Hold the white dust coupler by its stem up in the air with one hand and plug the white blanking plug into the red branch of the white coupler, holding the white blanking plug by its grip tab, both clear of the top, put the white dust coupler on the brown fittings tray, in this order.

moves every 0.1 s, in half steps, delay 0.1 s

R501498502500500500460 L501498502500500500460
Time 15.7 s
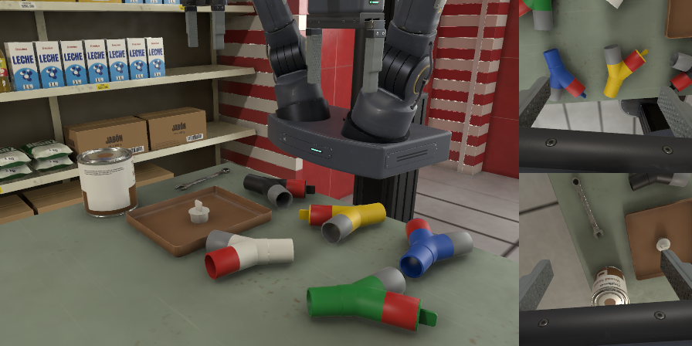C519 R465514489500600500555500417110e486451564 L525525413500600500445500583110e580449466

R500506497500504500460 L498504501500502500460
R501516487500512500460 L494514499500504500460
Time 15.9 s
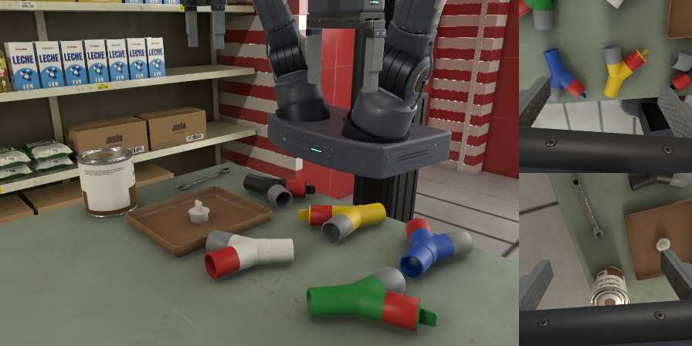C519 R465514489500600500555500417110e486451564 L525525413500600500445500583110e580450466

R500532473500524500500 L487528495500508500500
R501548456500532500500 L480542492500512500468
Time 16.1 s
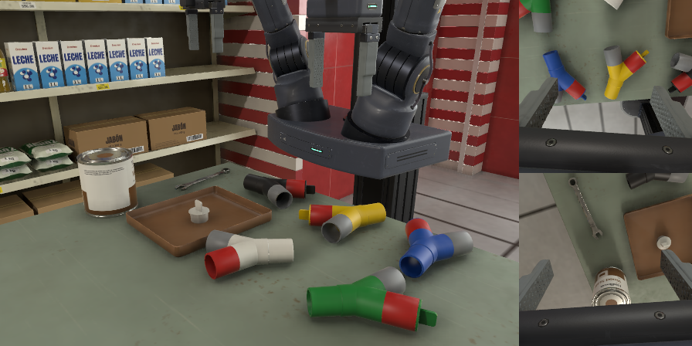C519 R465517487500600500551500414105e485452563 L524527413500600500446500584087e579450466

R501560446498538501460 L475552488500514500500
R501562443498540501460 L472554488498514501500
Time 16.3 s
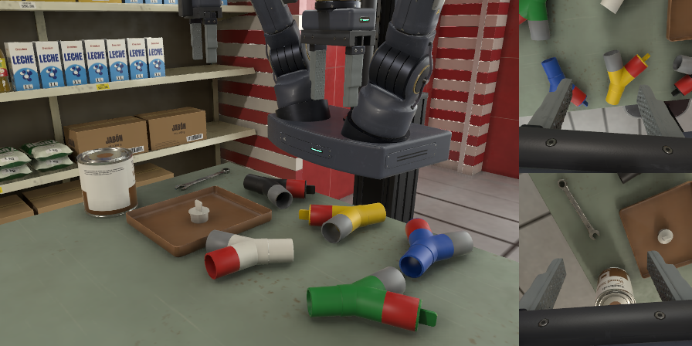C519 R465522481500600501540500408076e485453558 L522532412500600501450500587063e577451464

R501562443498542501465 L472554488498516501500
R501560443500540500500 L475552488500514500500
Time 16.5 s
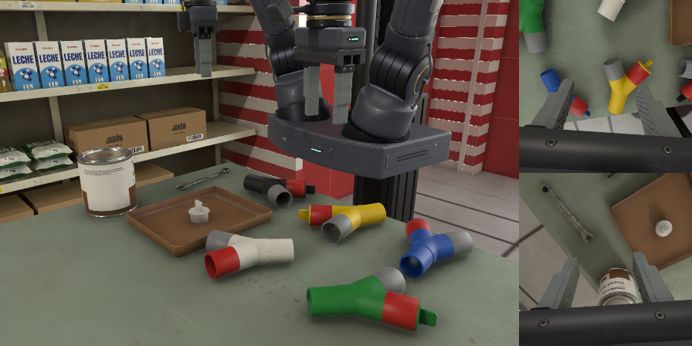C519 R465529475500600500526500403047e485456552 L519538410500600500455500589063e574452460

R501562443500540500500 L475554488500514500500
R500562444498538501500 L475552488498514501500
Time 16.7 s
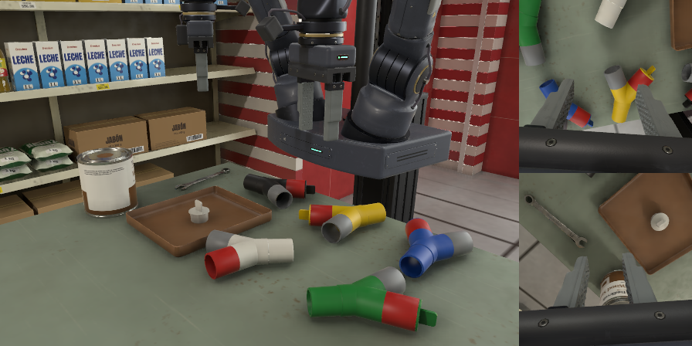C519 R465535469500600501511501401034e485459545 L516543408500600501459500591063e571454457

R501562446497538500500 L473552490498516501500
R501562443497540500500 L473552490500516500500
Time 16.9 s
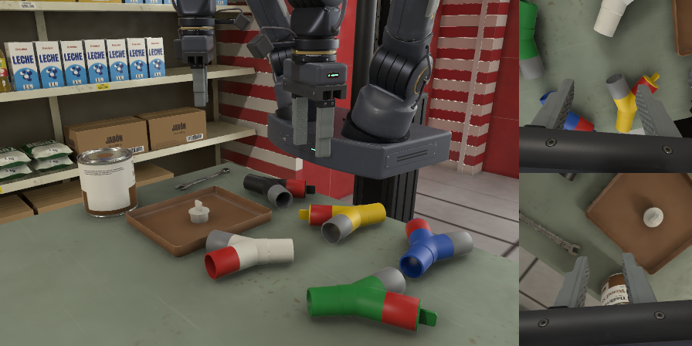C519 R465542463500600501497501400034e485464538 L513549407500600500464500593063e568456454

R501560443498540501500 L474554487500514500500
R501562443498540501500 L474554487498514501500
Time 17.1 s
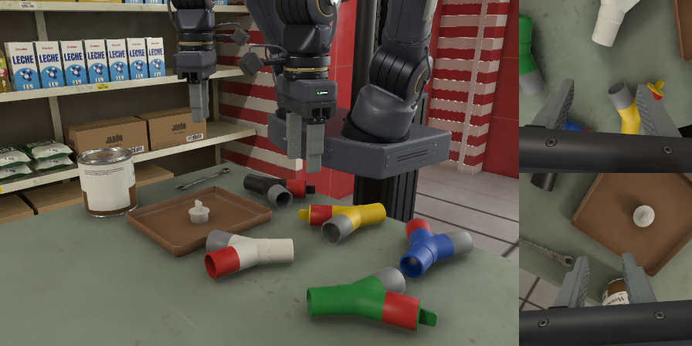C519 R465548457500600500483500401034e485468532 L510555406500600501470500595063e564458451

R501560446498538501500 L475552488498514501500
R501562446500538500500 L474552491500514500500
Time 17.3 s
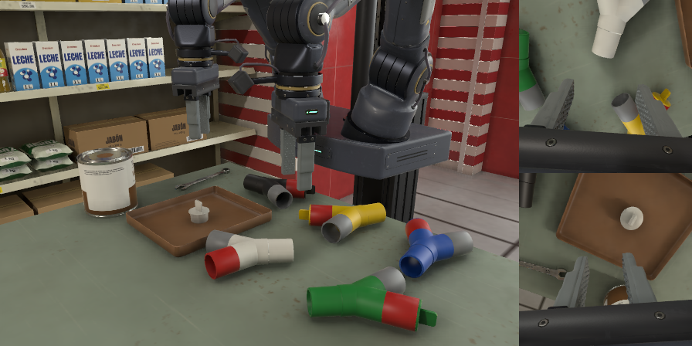C519 R465555451500600500469500405034e486474525 L508561404500600500474500597063e561461448

R500560451500538500500 L477552492500514500500
R500564458498540501500 L480554492498514501500
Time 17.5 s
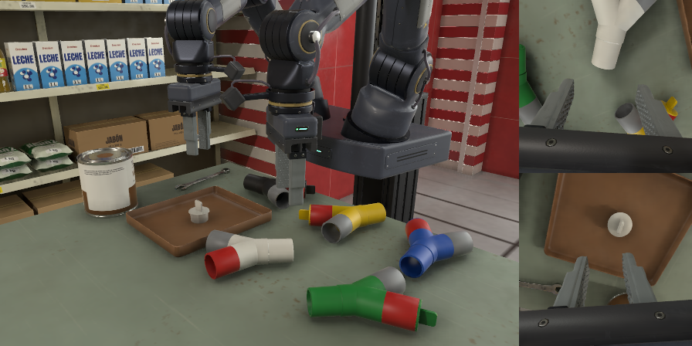C519 R465561445500600501457501410034e487481519 L505566403500600501479499598063e558465445

R500558473498540501500 L487550495498514501500
R502550486498540501500 L493544497498514501500
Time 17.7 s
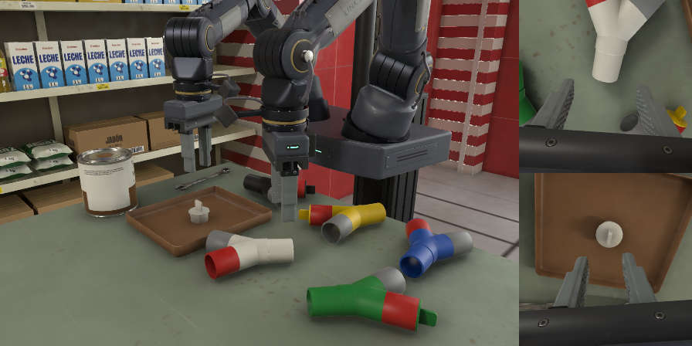C519 R465568441500600501444500417034e488489514 L503572402500600500484500599063e555468442

R501538494498536501500 L498534501500514500500
R500524500498526501500 L500520503500510500500
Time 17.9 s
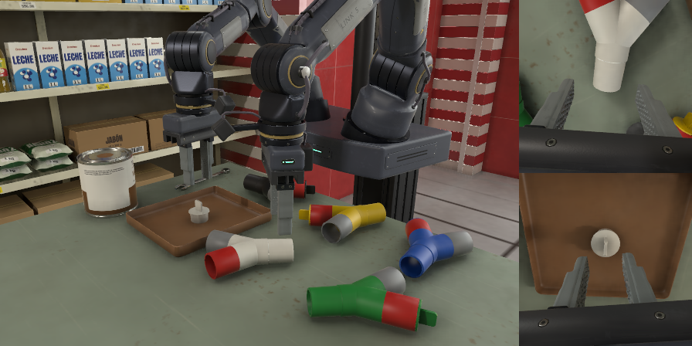C519 R465573439500600500433500426034e488493512 L502577401500600500489500599063e553470440

R500512503499516498500 L500510503500506500500
hold
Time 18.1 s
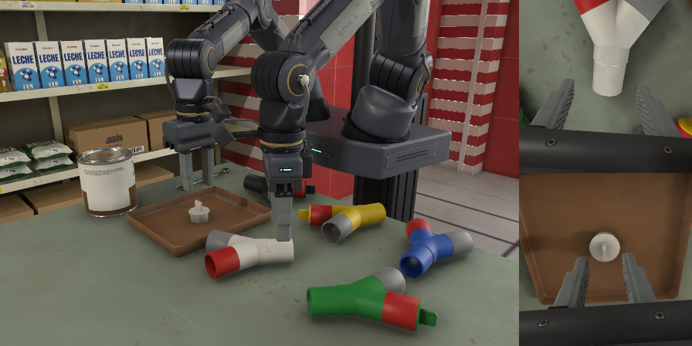C519 R465575439500600500427500432034e489495511 L502578401500600500493500600063e552472439

hold
hold
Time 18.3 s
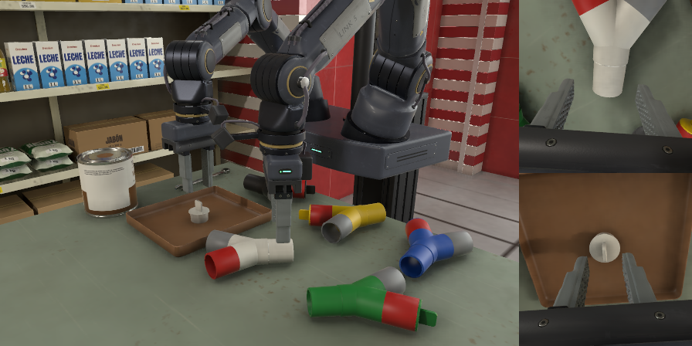C519 R465575439500600500426500433034e488495511 L502579401500600500493500600063e552472439

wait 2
R502498506 L501496504
R502496506
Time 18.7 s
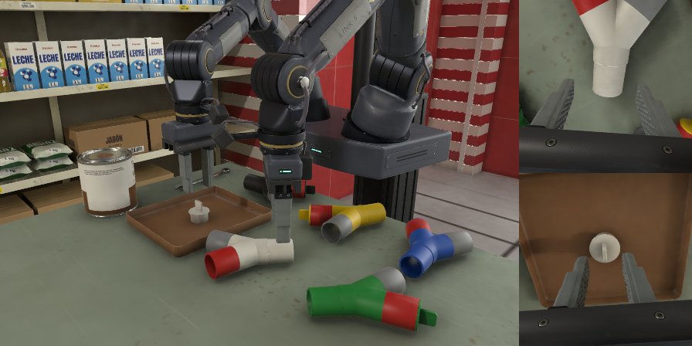C519 R465575439500600500426500433034e488495511 L502579401500600500493500600063e552472439

L501496504
hold
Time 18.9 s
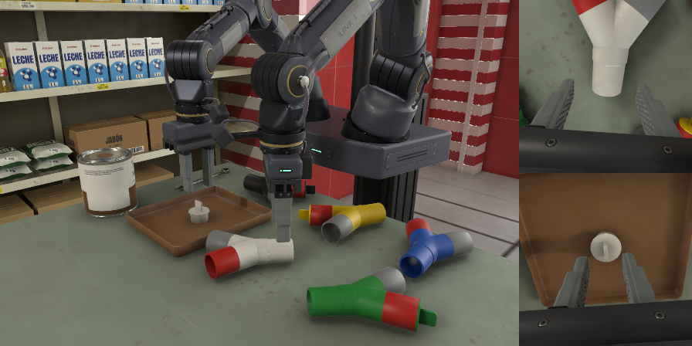C519 R465575440500600500426500433034e488494511 L502579402500600500493500600063e552472439

hold
R501512504 L499514506
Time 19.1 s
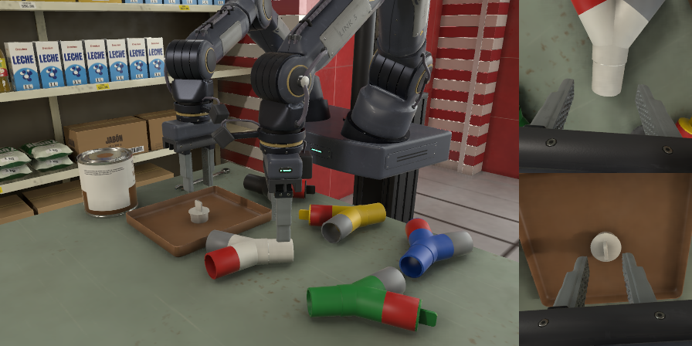C519 R465575440500600500426500433034e488494511 L502579402500600500493500600063e552472439

R499528506 L499532506
R497542507 L498548504
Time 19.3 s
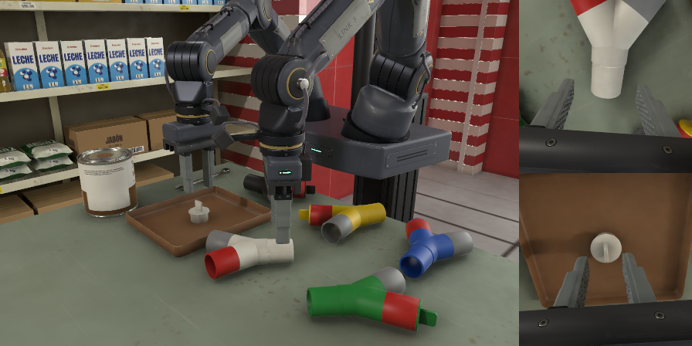C519 R465577440500600500426500433034e488494511 L502581402500600500493500600063e552472439

R498544504 L500552503
R500536503 L500542503
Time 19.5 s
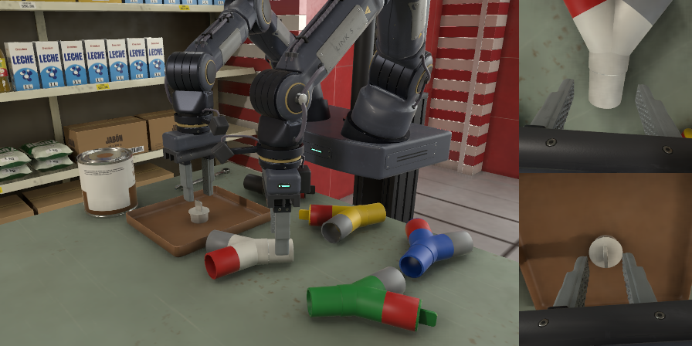C519 R465582440500600500426501433034e488496511 L502586402500600501493499600063e550475438

R500522503498498501500 L501526502
R501510504 L501510502498500501500
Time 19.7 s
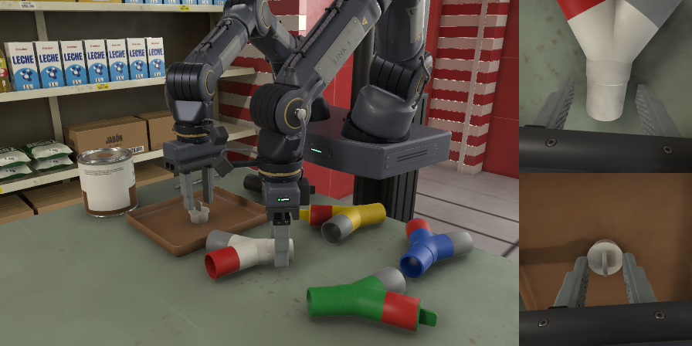C519 R465585440500600500426500433034e488498510 L502590402500600501493499600063e549477436

hold
hold
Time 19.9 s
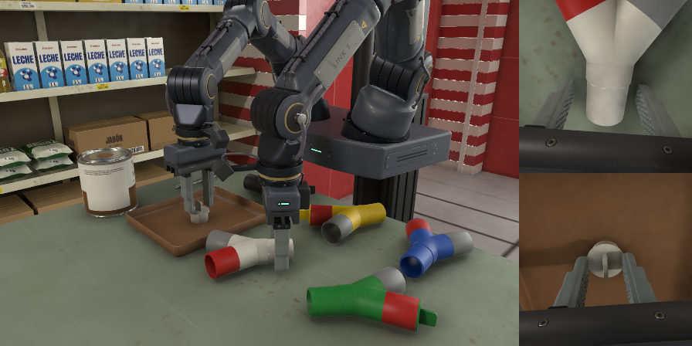C519 R465586440500600500426500432034e488499510 L502591402500600500493500600063e548478436

R501498502500500500466 L500498503500500500460
L500498503500500500460
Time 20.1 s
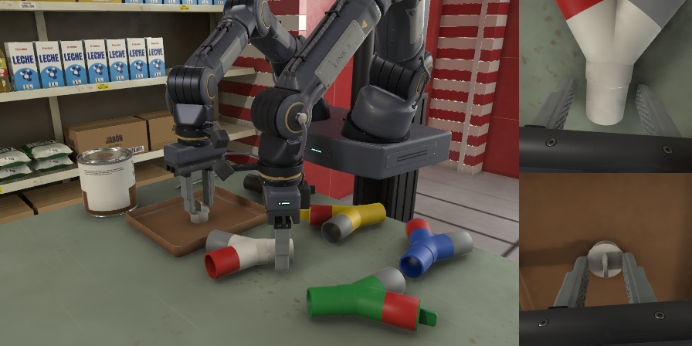C519 R465586440500600500426500432034e488499510 L502591402500600500493500600063e548478436

L500498503500500500460
hold
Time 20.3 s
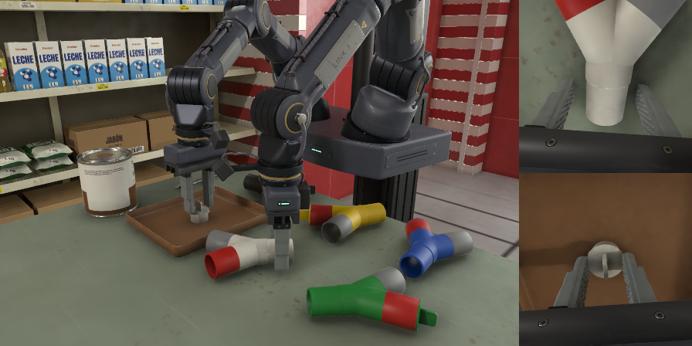C519 R465586440500600500426500432028e488499510 L502591402500600500493500600063e548478436

L501498502500500500460
L501498502500500500460
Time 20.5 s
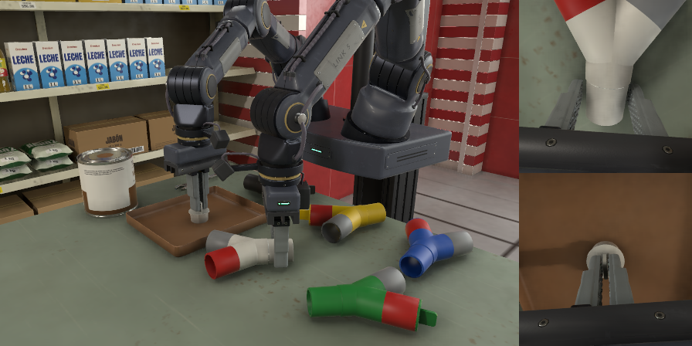C519 R465586440500600500426500432004e488499510 L502591402500600500493500600038e548478436

L501498502500500500490
L501498502500500500490
L500498503500500500490
hold
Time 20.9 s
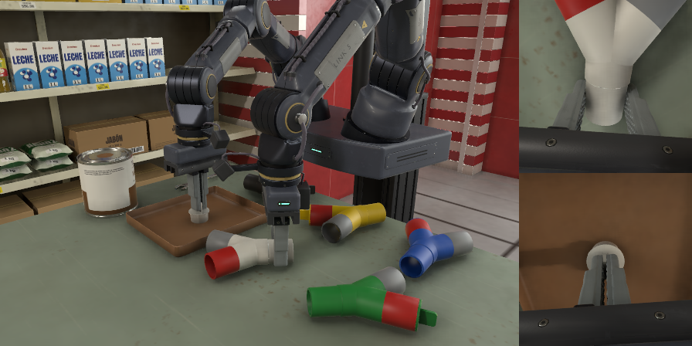C519 R465586440500600500426500432003e488499510 L502591402500600500493499600036e548478436

hold
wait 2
R501484504 L502486503
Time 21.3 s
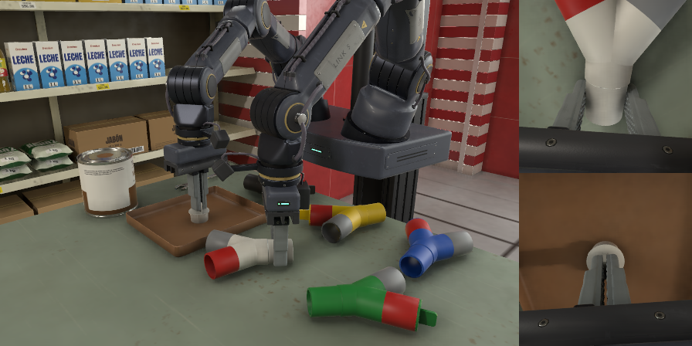C519 R465586440500600500426500432003e488499510 L502591402500600500493500600036e548478436

R501468504 L502468503
R502442503498500497500 L500440503497504502500
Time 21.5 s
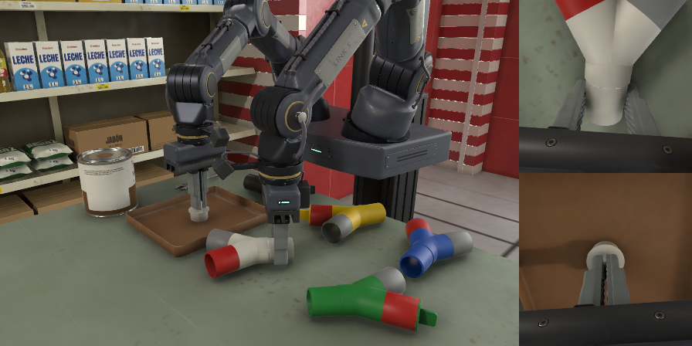C519 R465584440500600500426500432003e488498510 L502590402500600501493499600036e549478436

R502422503496500491500 L498420504496508505500
R500406507492500479500 L496406512494518509500
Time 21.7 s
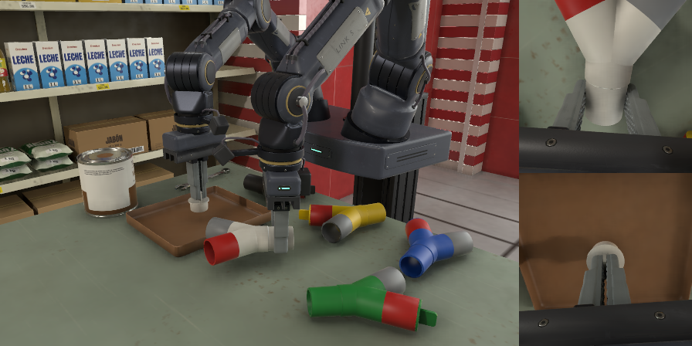C519 R465578440501600499426500432003e488496511 L502583402499600499495501600036e550475437

R499400516490500468500 L495404521493528515500
R494398523486500463500 L492412530491534519500
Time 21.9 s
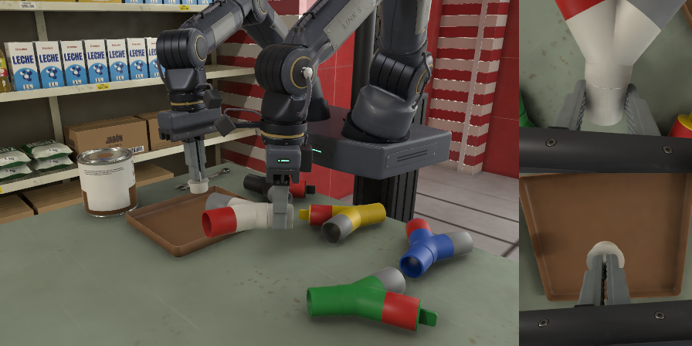C519 R465568441510599496427505432003e486491514 L501573403495600497502503600036e555469441

R491396529485500462500 L492428540491534519500
R487400534484500460500 L490452549492534520500
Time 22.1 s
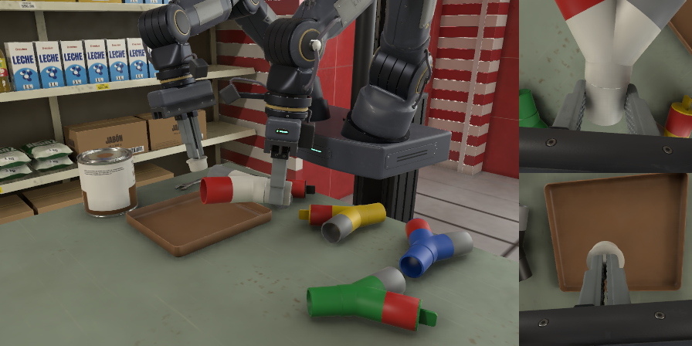C519 R464558443523597491428511432003e481487519 L501565407488599495514506599036e561464445

R485414535485500462500 L488476552495534521500
R485430535487500460500 L488490552498536521500
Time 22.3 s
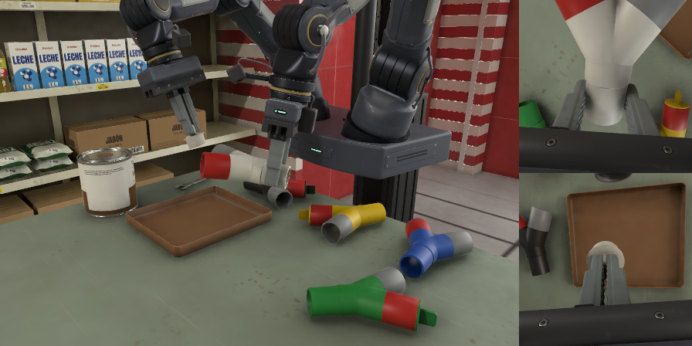C519 R463548446536592485430516431003e475484524 L500561412480598495525510596036e566460448

R490446534487500460500 L488494552498536521500
R495458531484500460500 L491496553498536521500
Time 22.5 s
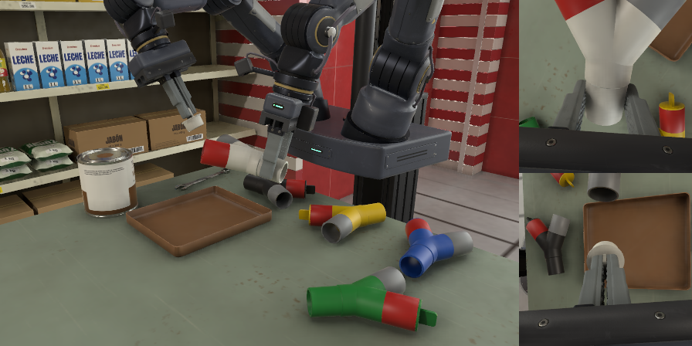C519 R461541449548586481432523430003e470483529 L498560417473596497537513592036e570459450

R504466527484500460500 L489496554499534520500
R515474518484500460500 L490496556501534522500
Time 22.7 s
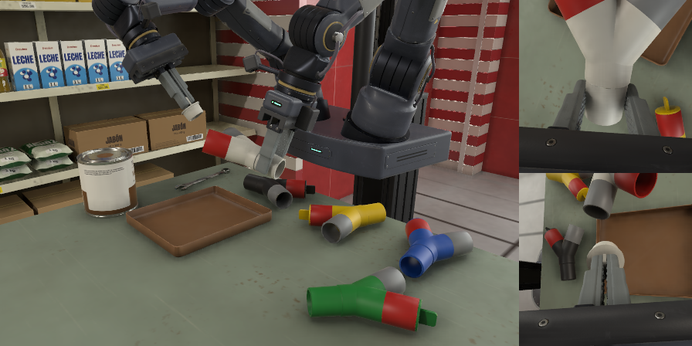C519 R461537452560577476436528429003e466484533 L497560422466594500547517586036e573458451

R526482509486500463500 L491496553503534522500
R530494501488500469500 L493496549505534521500
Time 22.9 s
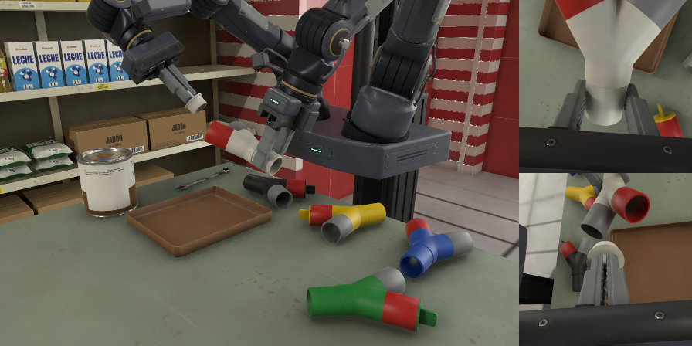C519 R463535453570566472440533427003e461485537 L496560428459591505556521580036e576458450

R531500495491500477500 L492496545504534519500
R524506496495500486500 L494496536504530517500
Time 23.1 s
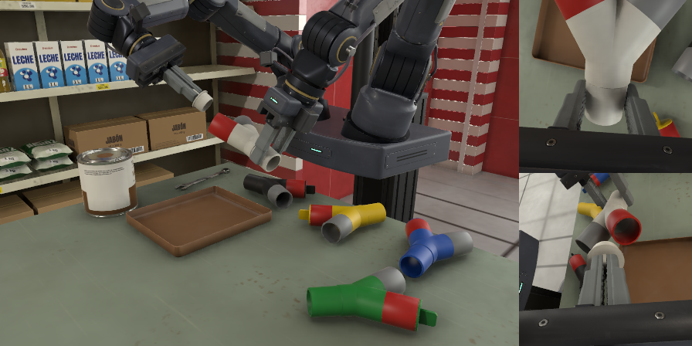C519 R466535453576558470444536426003e459486538 L495560432454588512564524573036e579459449

R515504497 L497496524504522512500
L499496513503510508500
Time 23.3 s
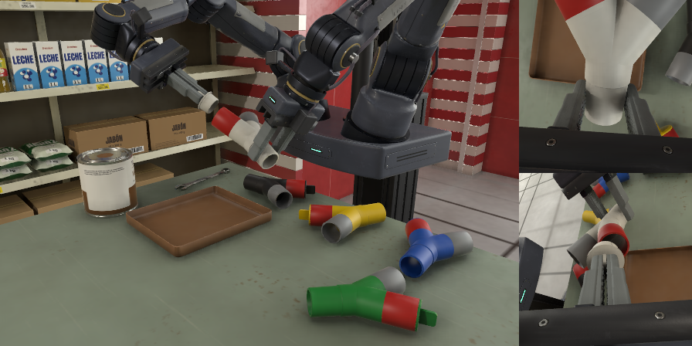C519 R468535452578554469445537425003e458488538 L495559435450585518569527567036e581461447

hold
R501500504
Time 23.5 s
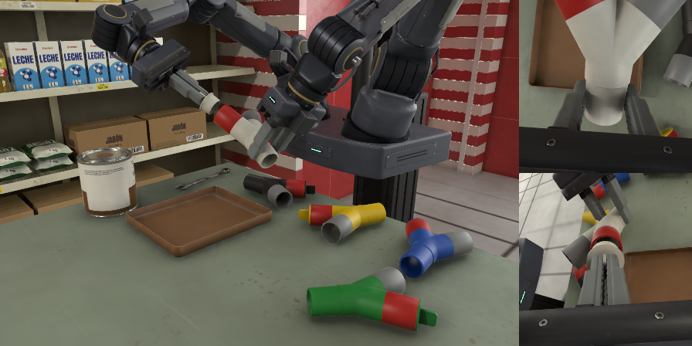C519 R468535452578554469445537425003e458488538 L494559436449584520571528565036e583462446

hold
hold
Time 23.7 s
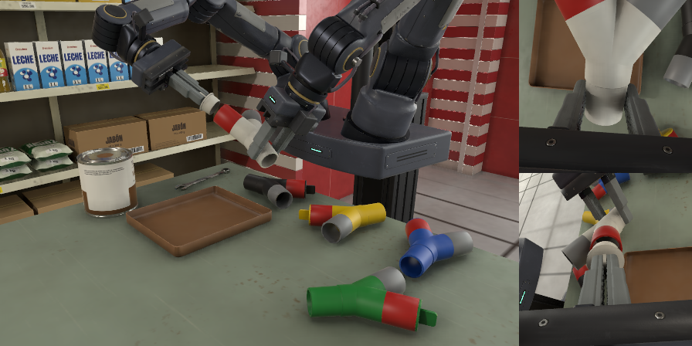C519 R468536452578554469445537425003e458488538 L494559436449584520570528565036e583462446

R506502501498502501500
R510506500498504504500
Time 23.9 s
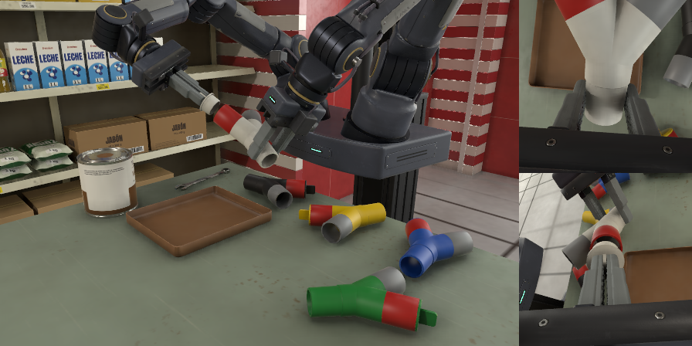C519 R468536452578554469445537425003e458488538 L494559436449584520570527565036e583462446

R512506499 L501498502
R512506499
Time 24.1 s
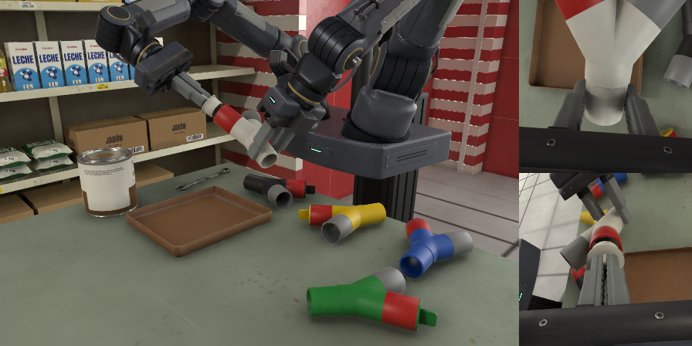C519 R469537452577555468443536426003e458486539 L494559436449584520570527565036e583462446

R510508498
R512506499
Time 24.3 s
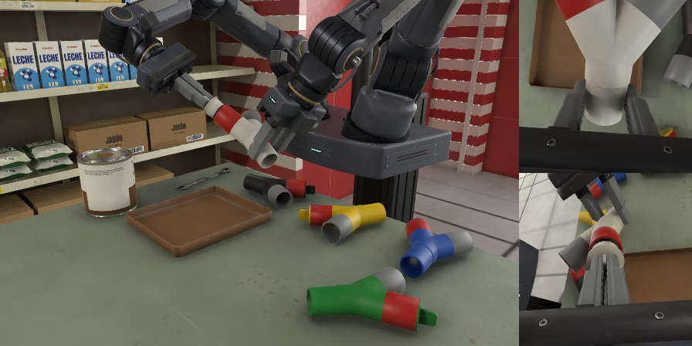C519 R471538451577555468443535426003e459486539 L495559436449584520570527565036e583462446

R513506498
R515508497499500498500
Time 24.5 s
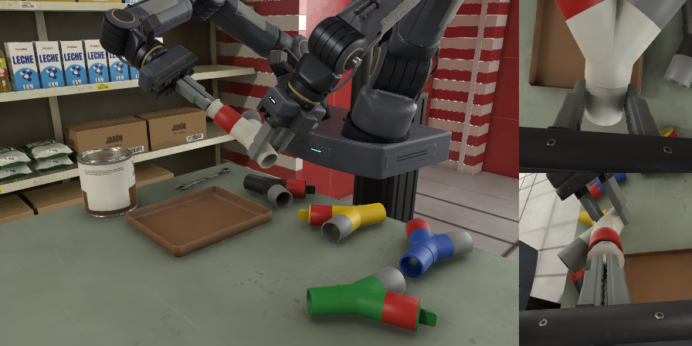C519 R472538451577555468443535426003e459486539 L495559436449584520570527565036e583462446

R518510495e495512496
R521512495e497510495
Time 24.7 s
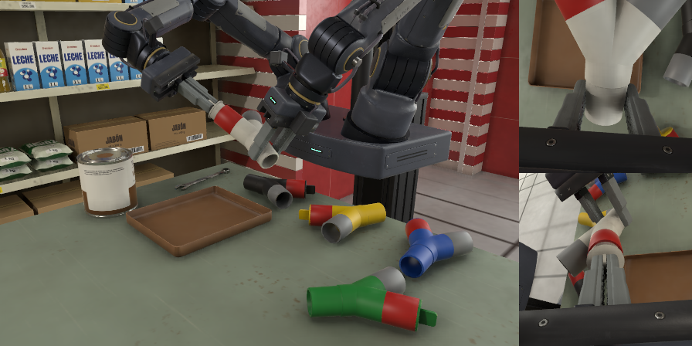C519 R473539450577555467443536426003e459486538 L495560436449584520571527565036e583462446

R524514496500498497500
R524514496
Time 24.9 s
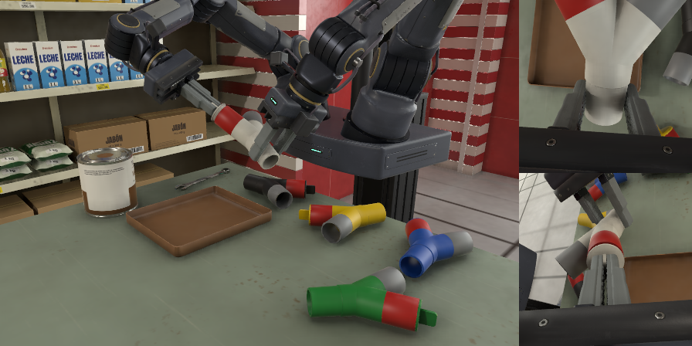C519 R474540450577555467443536426003e459487538 L495560436449584520571527565036e583462446

R527514493
R527514493499500498500
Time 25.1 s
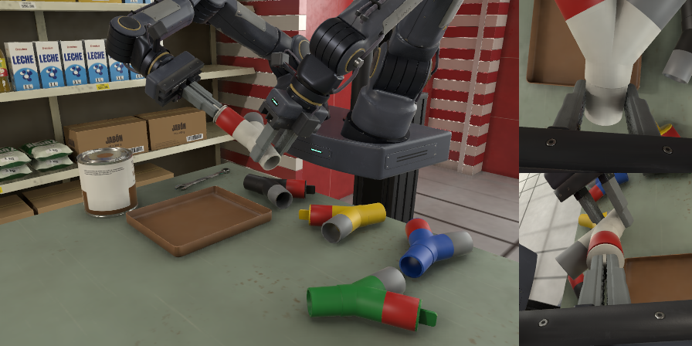C519 R475541449578554468444536426003e459488538 L496560435450584519571527565036e583462446

R525512494
R519508499
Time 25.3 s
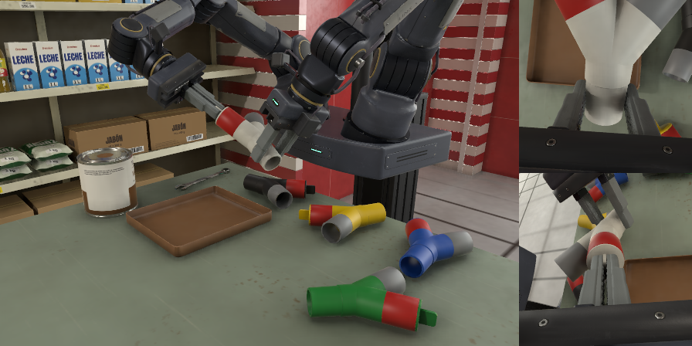C519 R476542449578554467444536426003e459488538 L496560435450584519571527565036e583462446

R508500501500498500500
R499494506501498502500
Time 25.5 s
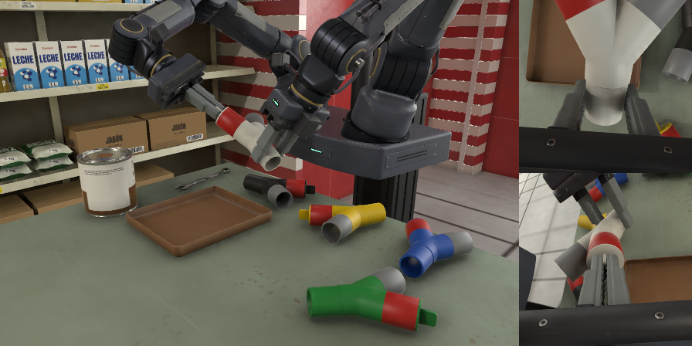C519 R476542449578554467443536426003e459487538 L496560435450584519571527565036e583462446

R491490509
R488488511500500503500
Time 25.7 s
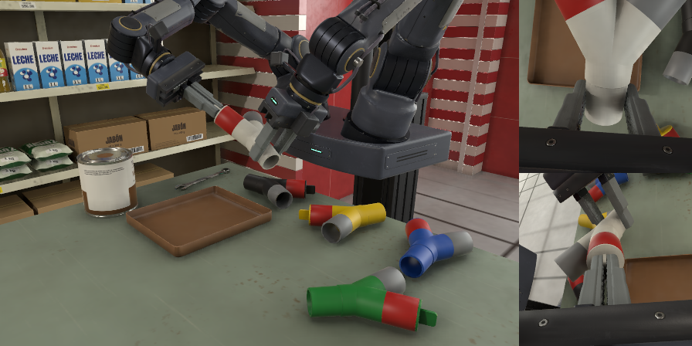C519 R475541449577555468444536426003e459487538 L495560436449584520571527565036e583462446

R491490509
R493492507
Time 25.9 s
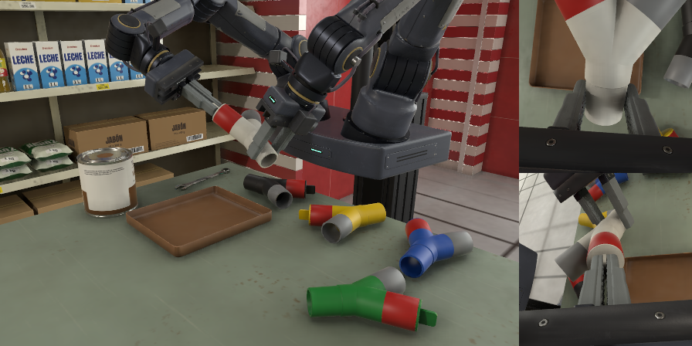C519 R474540450577555468443536426003e459487538 L494559436449584520571528565036e583462446

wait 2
R500498503500500500523
R503500500
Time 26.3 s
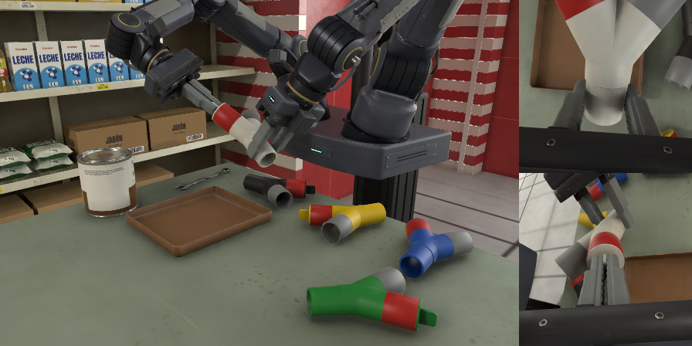C519 R474540450577555468443535426003e459487539 L494559436449583520571528565036e583462446

R503500500
hold
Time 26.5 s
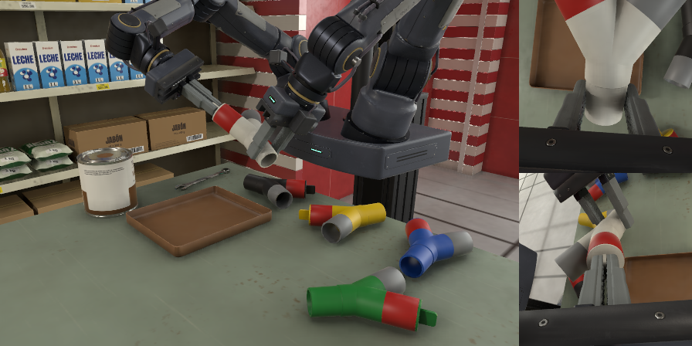C519 R474540450577555468443536426003e459487538 L494559436449584520571528565036e583462446

hold
hold
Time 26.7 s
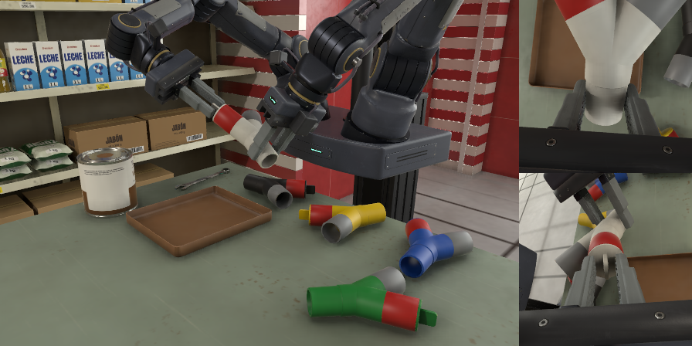C519 R474540449577555468443536426026e459487538 L495559436449584520570527566036e583462446

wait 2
R489492508
R476482514
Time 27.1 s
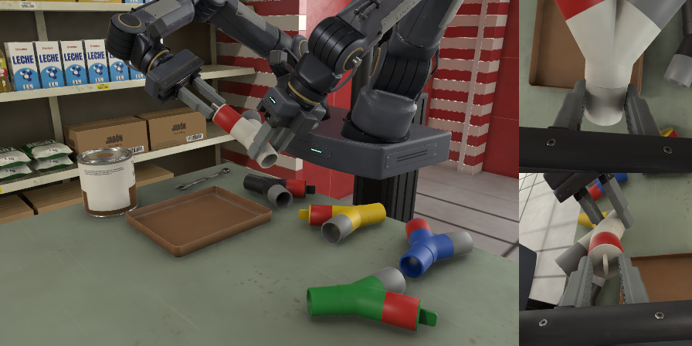C519 R474540449577555468443536426026e459487538 L495559436449584520570527565036e583462446

R459470522 L497500502499500496500
R450462523 L491500501498496490500
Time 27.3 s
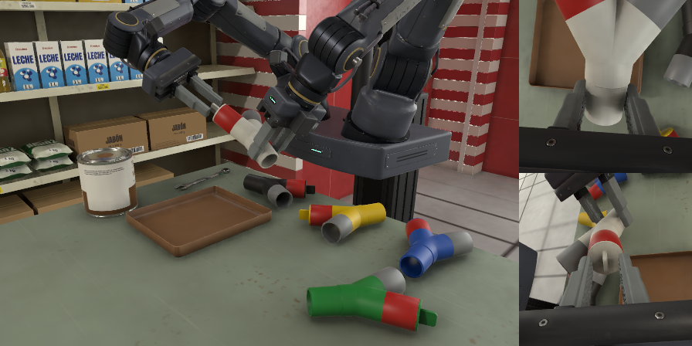C519 R472539450577555468443536426026e459487539 L495559436449584520570527565036e583462446

R446460524 L478504501493492480500
R450464523 L468506500490488472500
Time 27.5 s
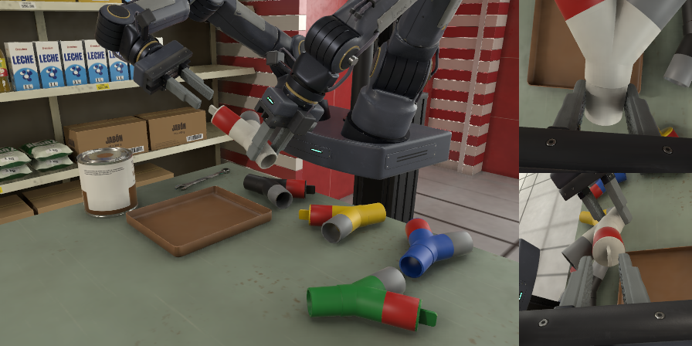C519 R467535453577555468443535426026e458487540 L494560436452585519571525566036e581462446

R464474518 L460520499487484468500
R479484512 L456534497489484466500
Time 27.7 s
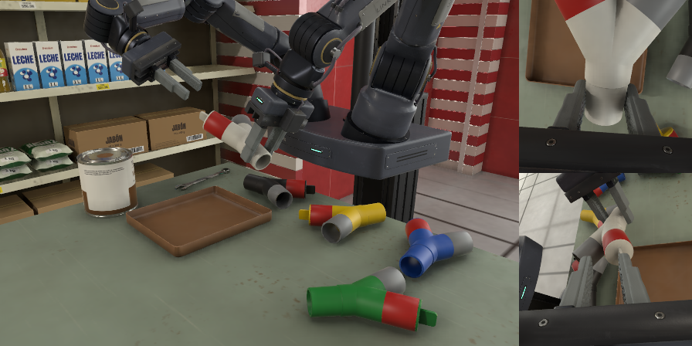C519 R462531455577555468443535426026e457488541 L491561436459590515570521568036e574461447

R493492507 L456550499491484467500
L457558498491484467500
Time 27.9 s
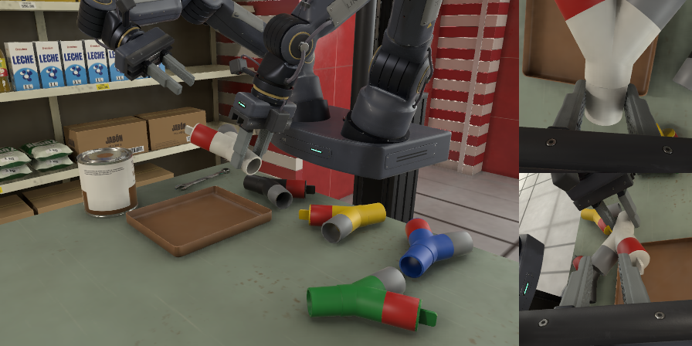C519 R459530456577555468443536426026e456488541 L486564435470595508568515571036e565462447

L461560500491484467500
L467560501493484469500
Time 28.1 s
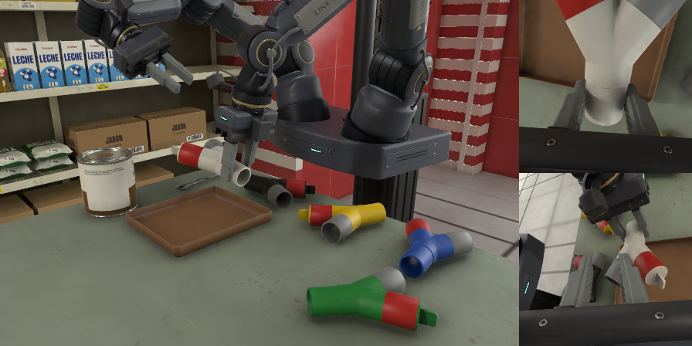C519 R459529456577555468443536426026e456488541 L481570435481598504566509575036e553465446

L478558501496488476500
L488560501498492484500
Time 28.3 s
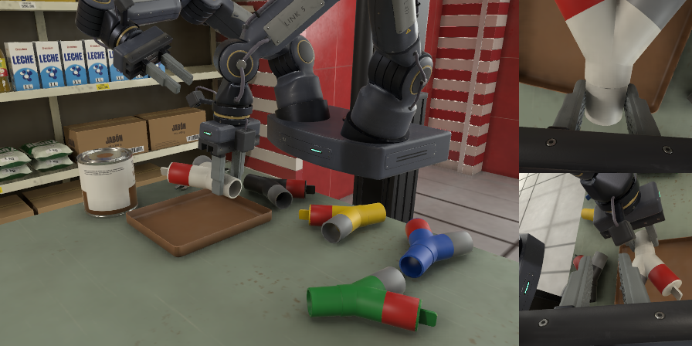C519 R459529456577555468443536426026e456488541 L478577435492600501562504578036e543469447

L498550501
L501540502499500498500
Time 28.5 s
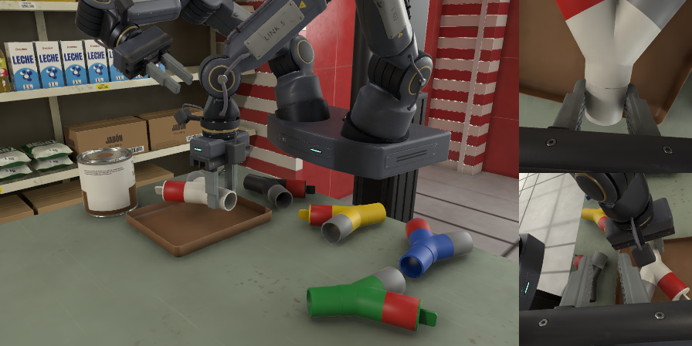C519 R459529456577555468443536426026e456488541 L476583435499600500560500580036e536473447

L504526502
L501516502
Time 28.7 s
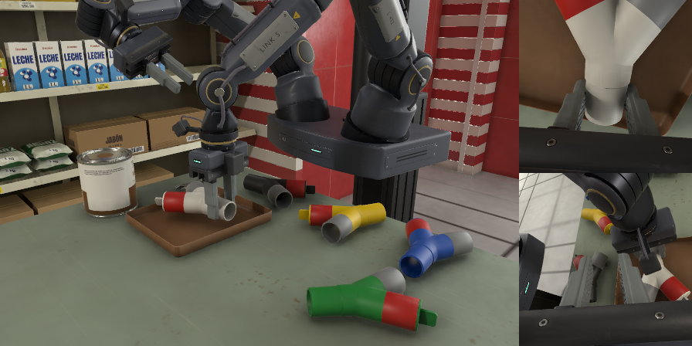C519 R459529456577555468443536426026e456488541 L476588435500600500560500580036e533476446

hold
hold
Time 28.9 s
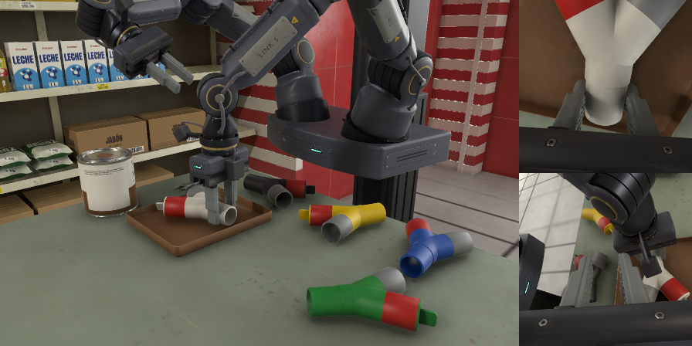C519 R459529456577555468443536426026e456488541 L476590435500600500560500580036e533477446

hold
hold
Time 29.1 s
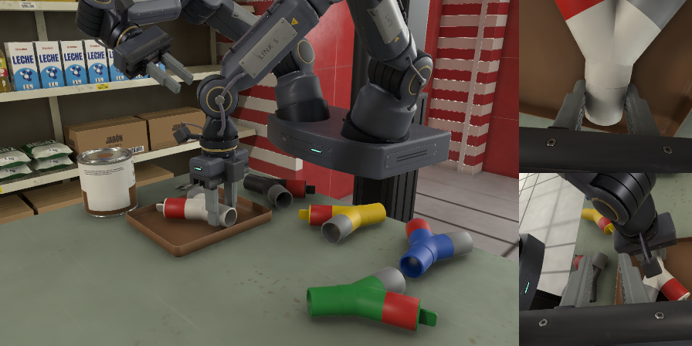C519 R459529456577555468443536426026e456488541 L476590435500600500560500580036e532477446

L500498503500500500522
hold
hold
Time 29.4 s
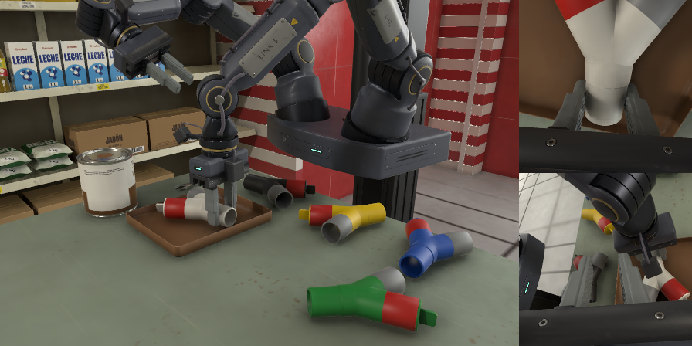C519 R459529456577555468443536426026e456488541 L476590435500600500560500580036e532477446

hold
hold
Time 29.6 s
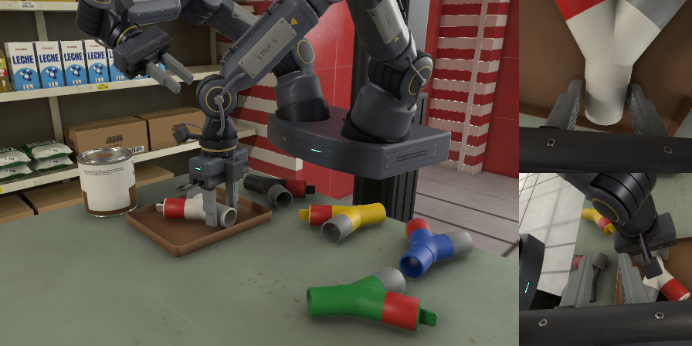C519 R459529456577555468443536426026e456488541 L476590435500600500560500580053e532477446

hold
L503496500
L503484500
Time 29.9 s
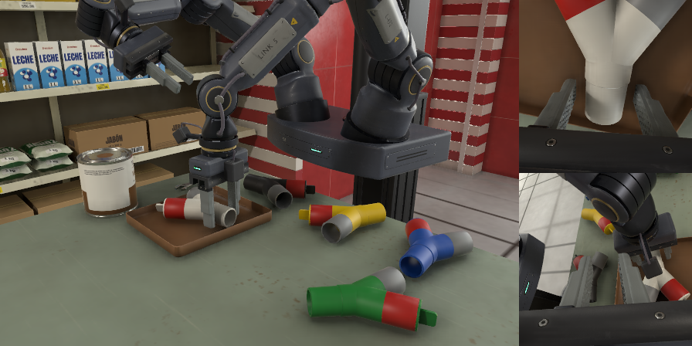C519 R459529456577555468443536426026e456488541 L476590435500600500560500580058e532477446

L501466502
L500438503
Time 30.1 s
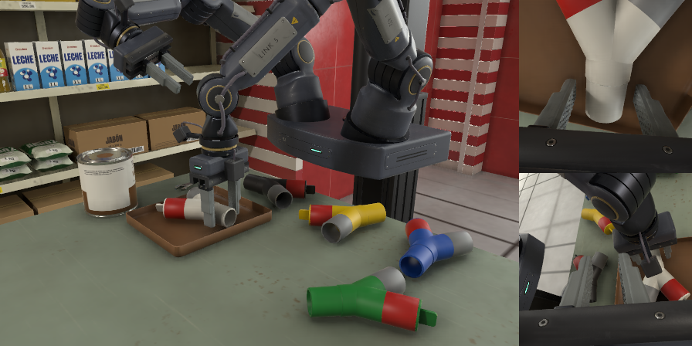C519 R459529456577555468443536426026e456488541 L476589434500600500560500580058e533477446

L500414503
L501400502
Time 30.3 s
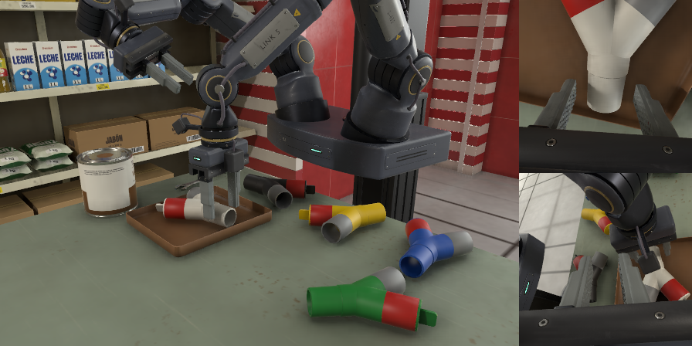C519 R459529456577555468443536426026e456488541 L476583435500600500560500580058e535474447

L501402502
R501498502 L501420502
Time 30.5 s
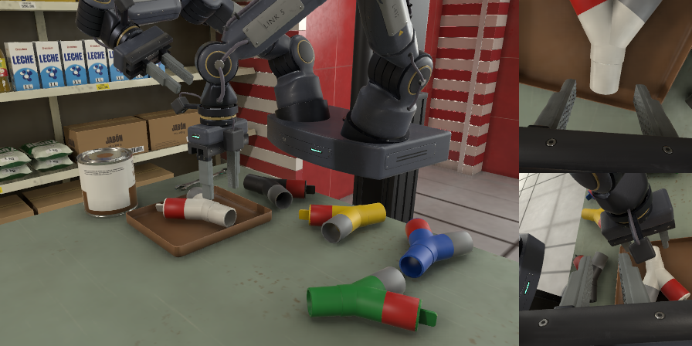C519 R459529456577555468443536426026e456488541 L476573435500600500560500580058e539469449

L501446502
L501472502
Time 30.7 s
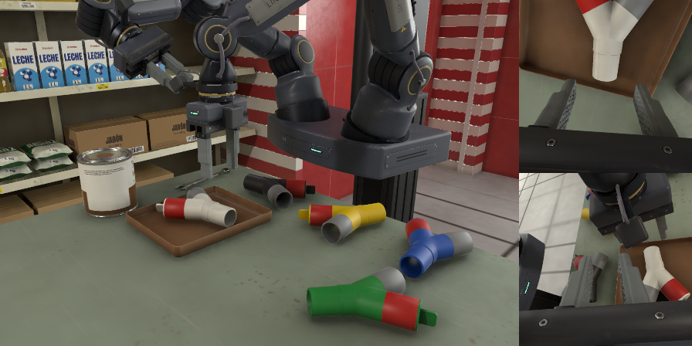C519 R459529456577555468443536426026e456488541 L476565435500600500560500580058e542466451

hold
hold
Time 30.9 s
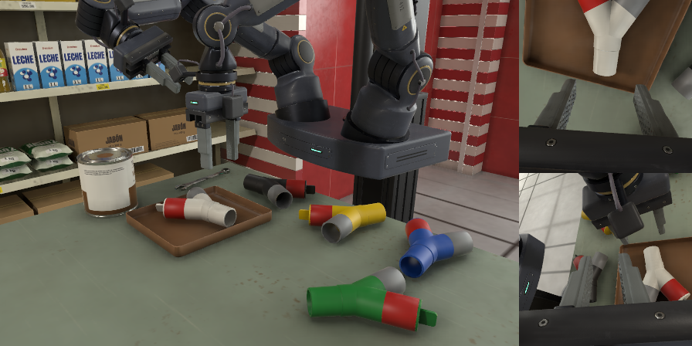C519 R459529456577555468443536426026e456488541 L476561435500600500560500580058e543465451

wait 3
L503500500
hold
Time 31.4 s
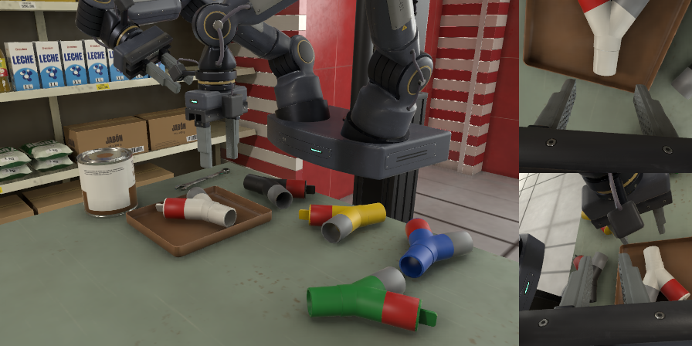C519 R459529456577555468443536426026e456488541 L476561435500600500560500580058e543465451

hold
hold
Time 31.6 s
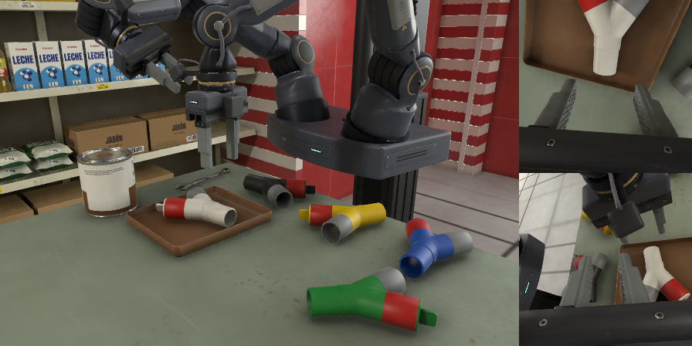C519 R459529456577555468443536426026e456488541 L476561434500600500560500580058e543465451

hold
hold
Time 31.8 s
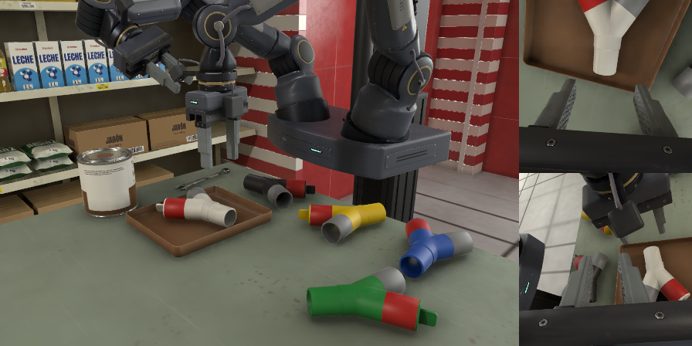C519 R459529456577555468443536426026e456488541 L476561434500600500560500580058e543465451

hold
hold
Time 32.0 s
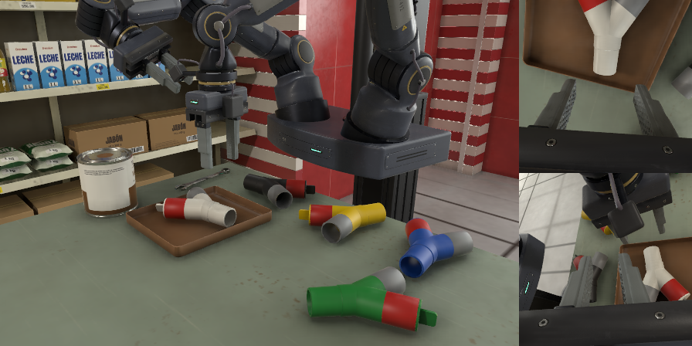C519 R459529456577555468443536426026e456488541 L476561434500600500560500580058e543465451

hold
hold
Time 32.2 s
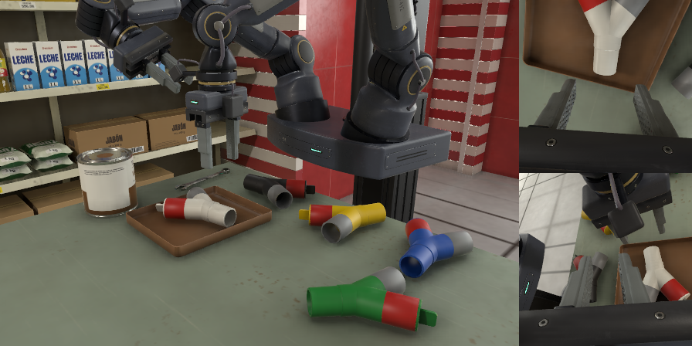C519 R459529456577555468443536426026e456488541 L476561434500600500560500580058e543465451

done
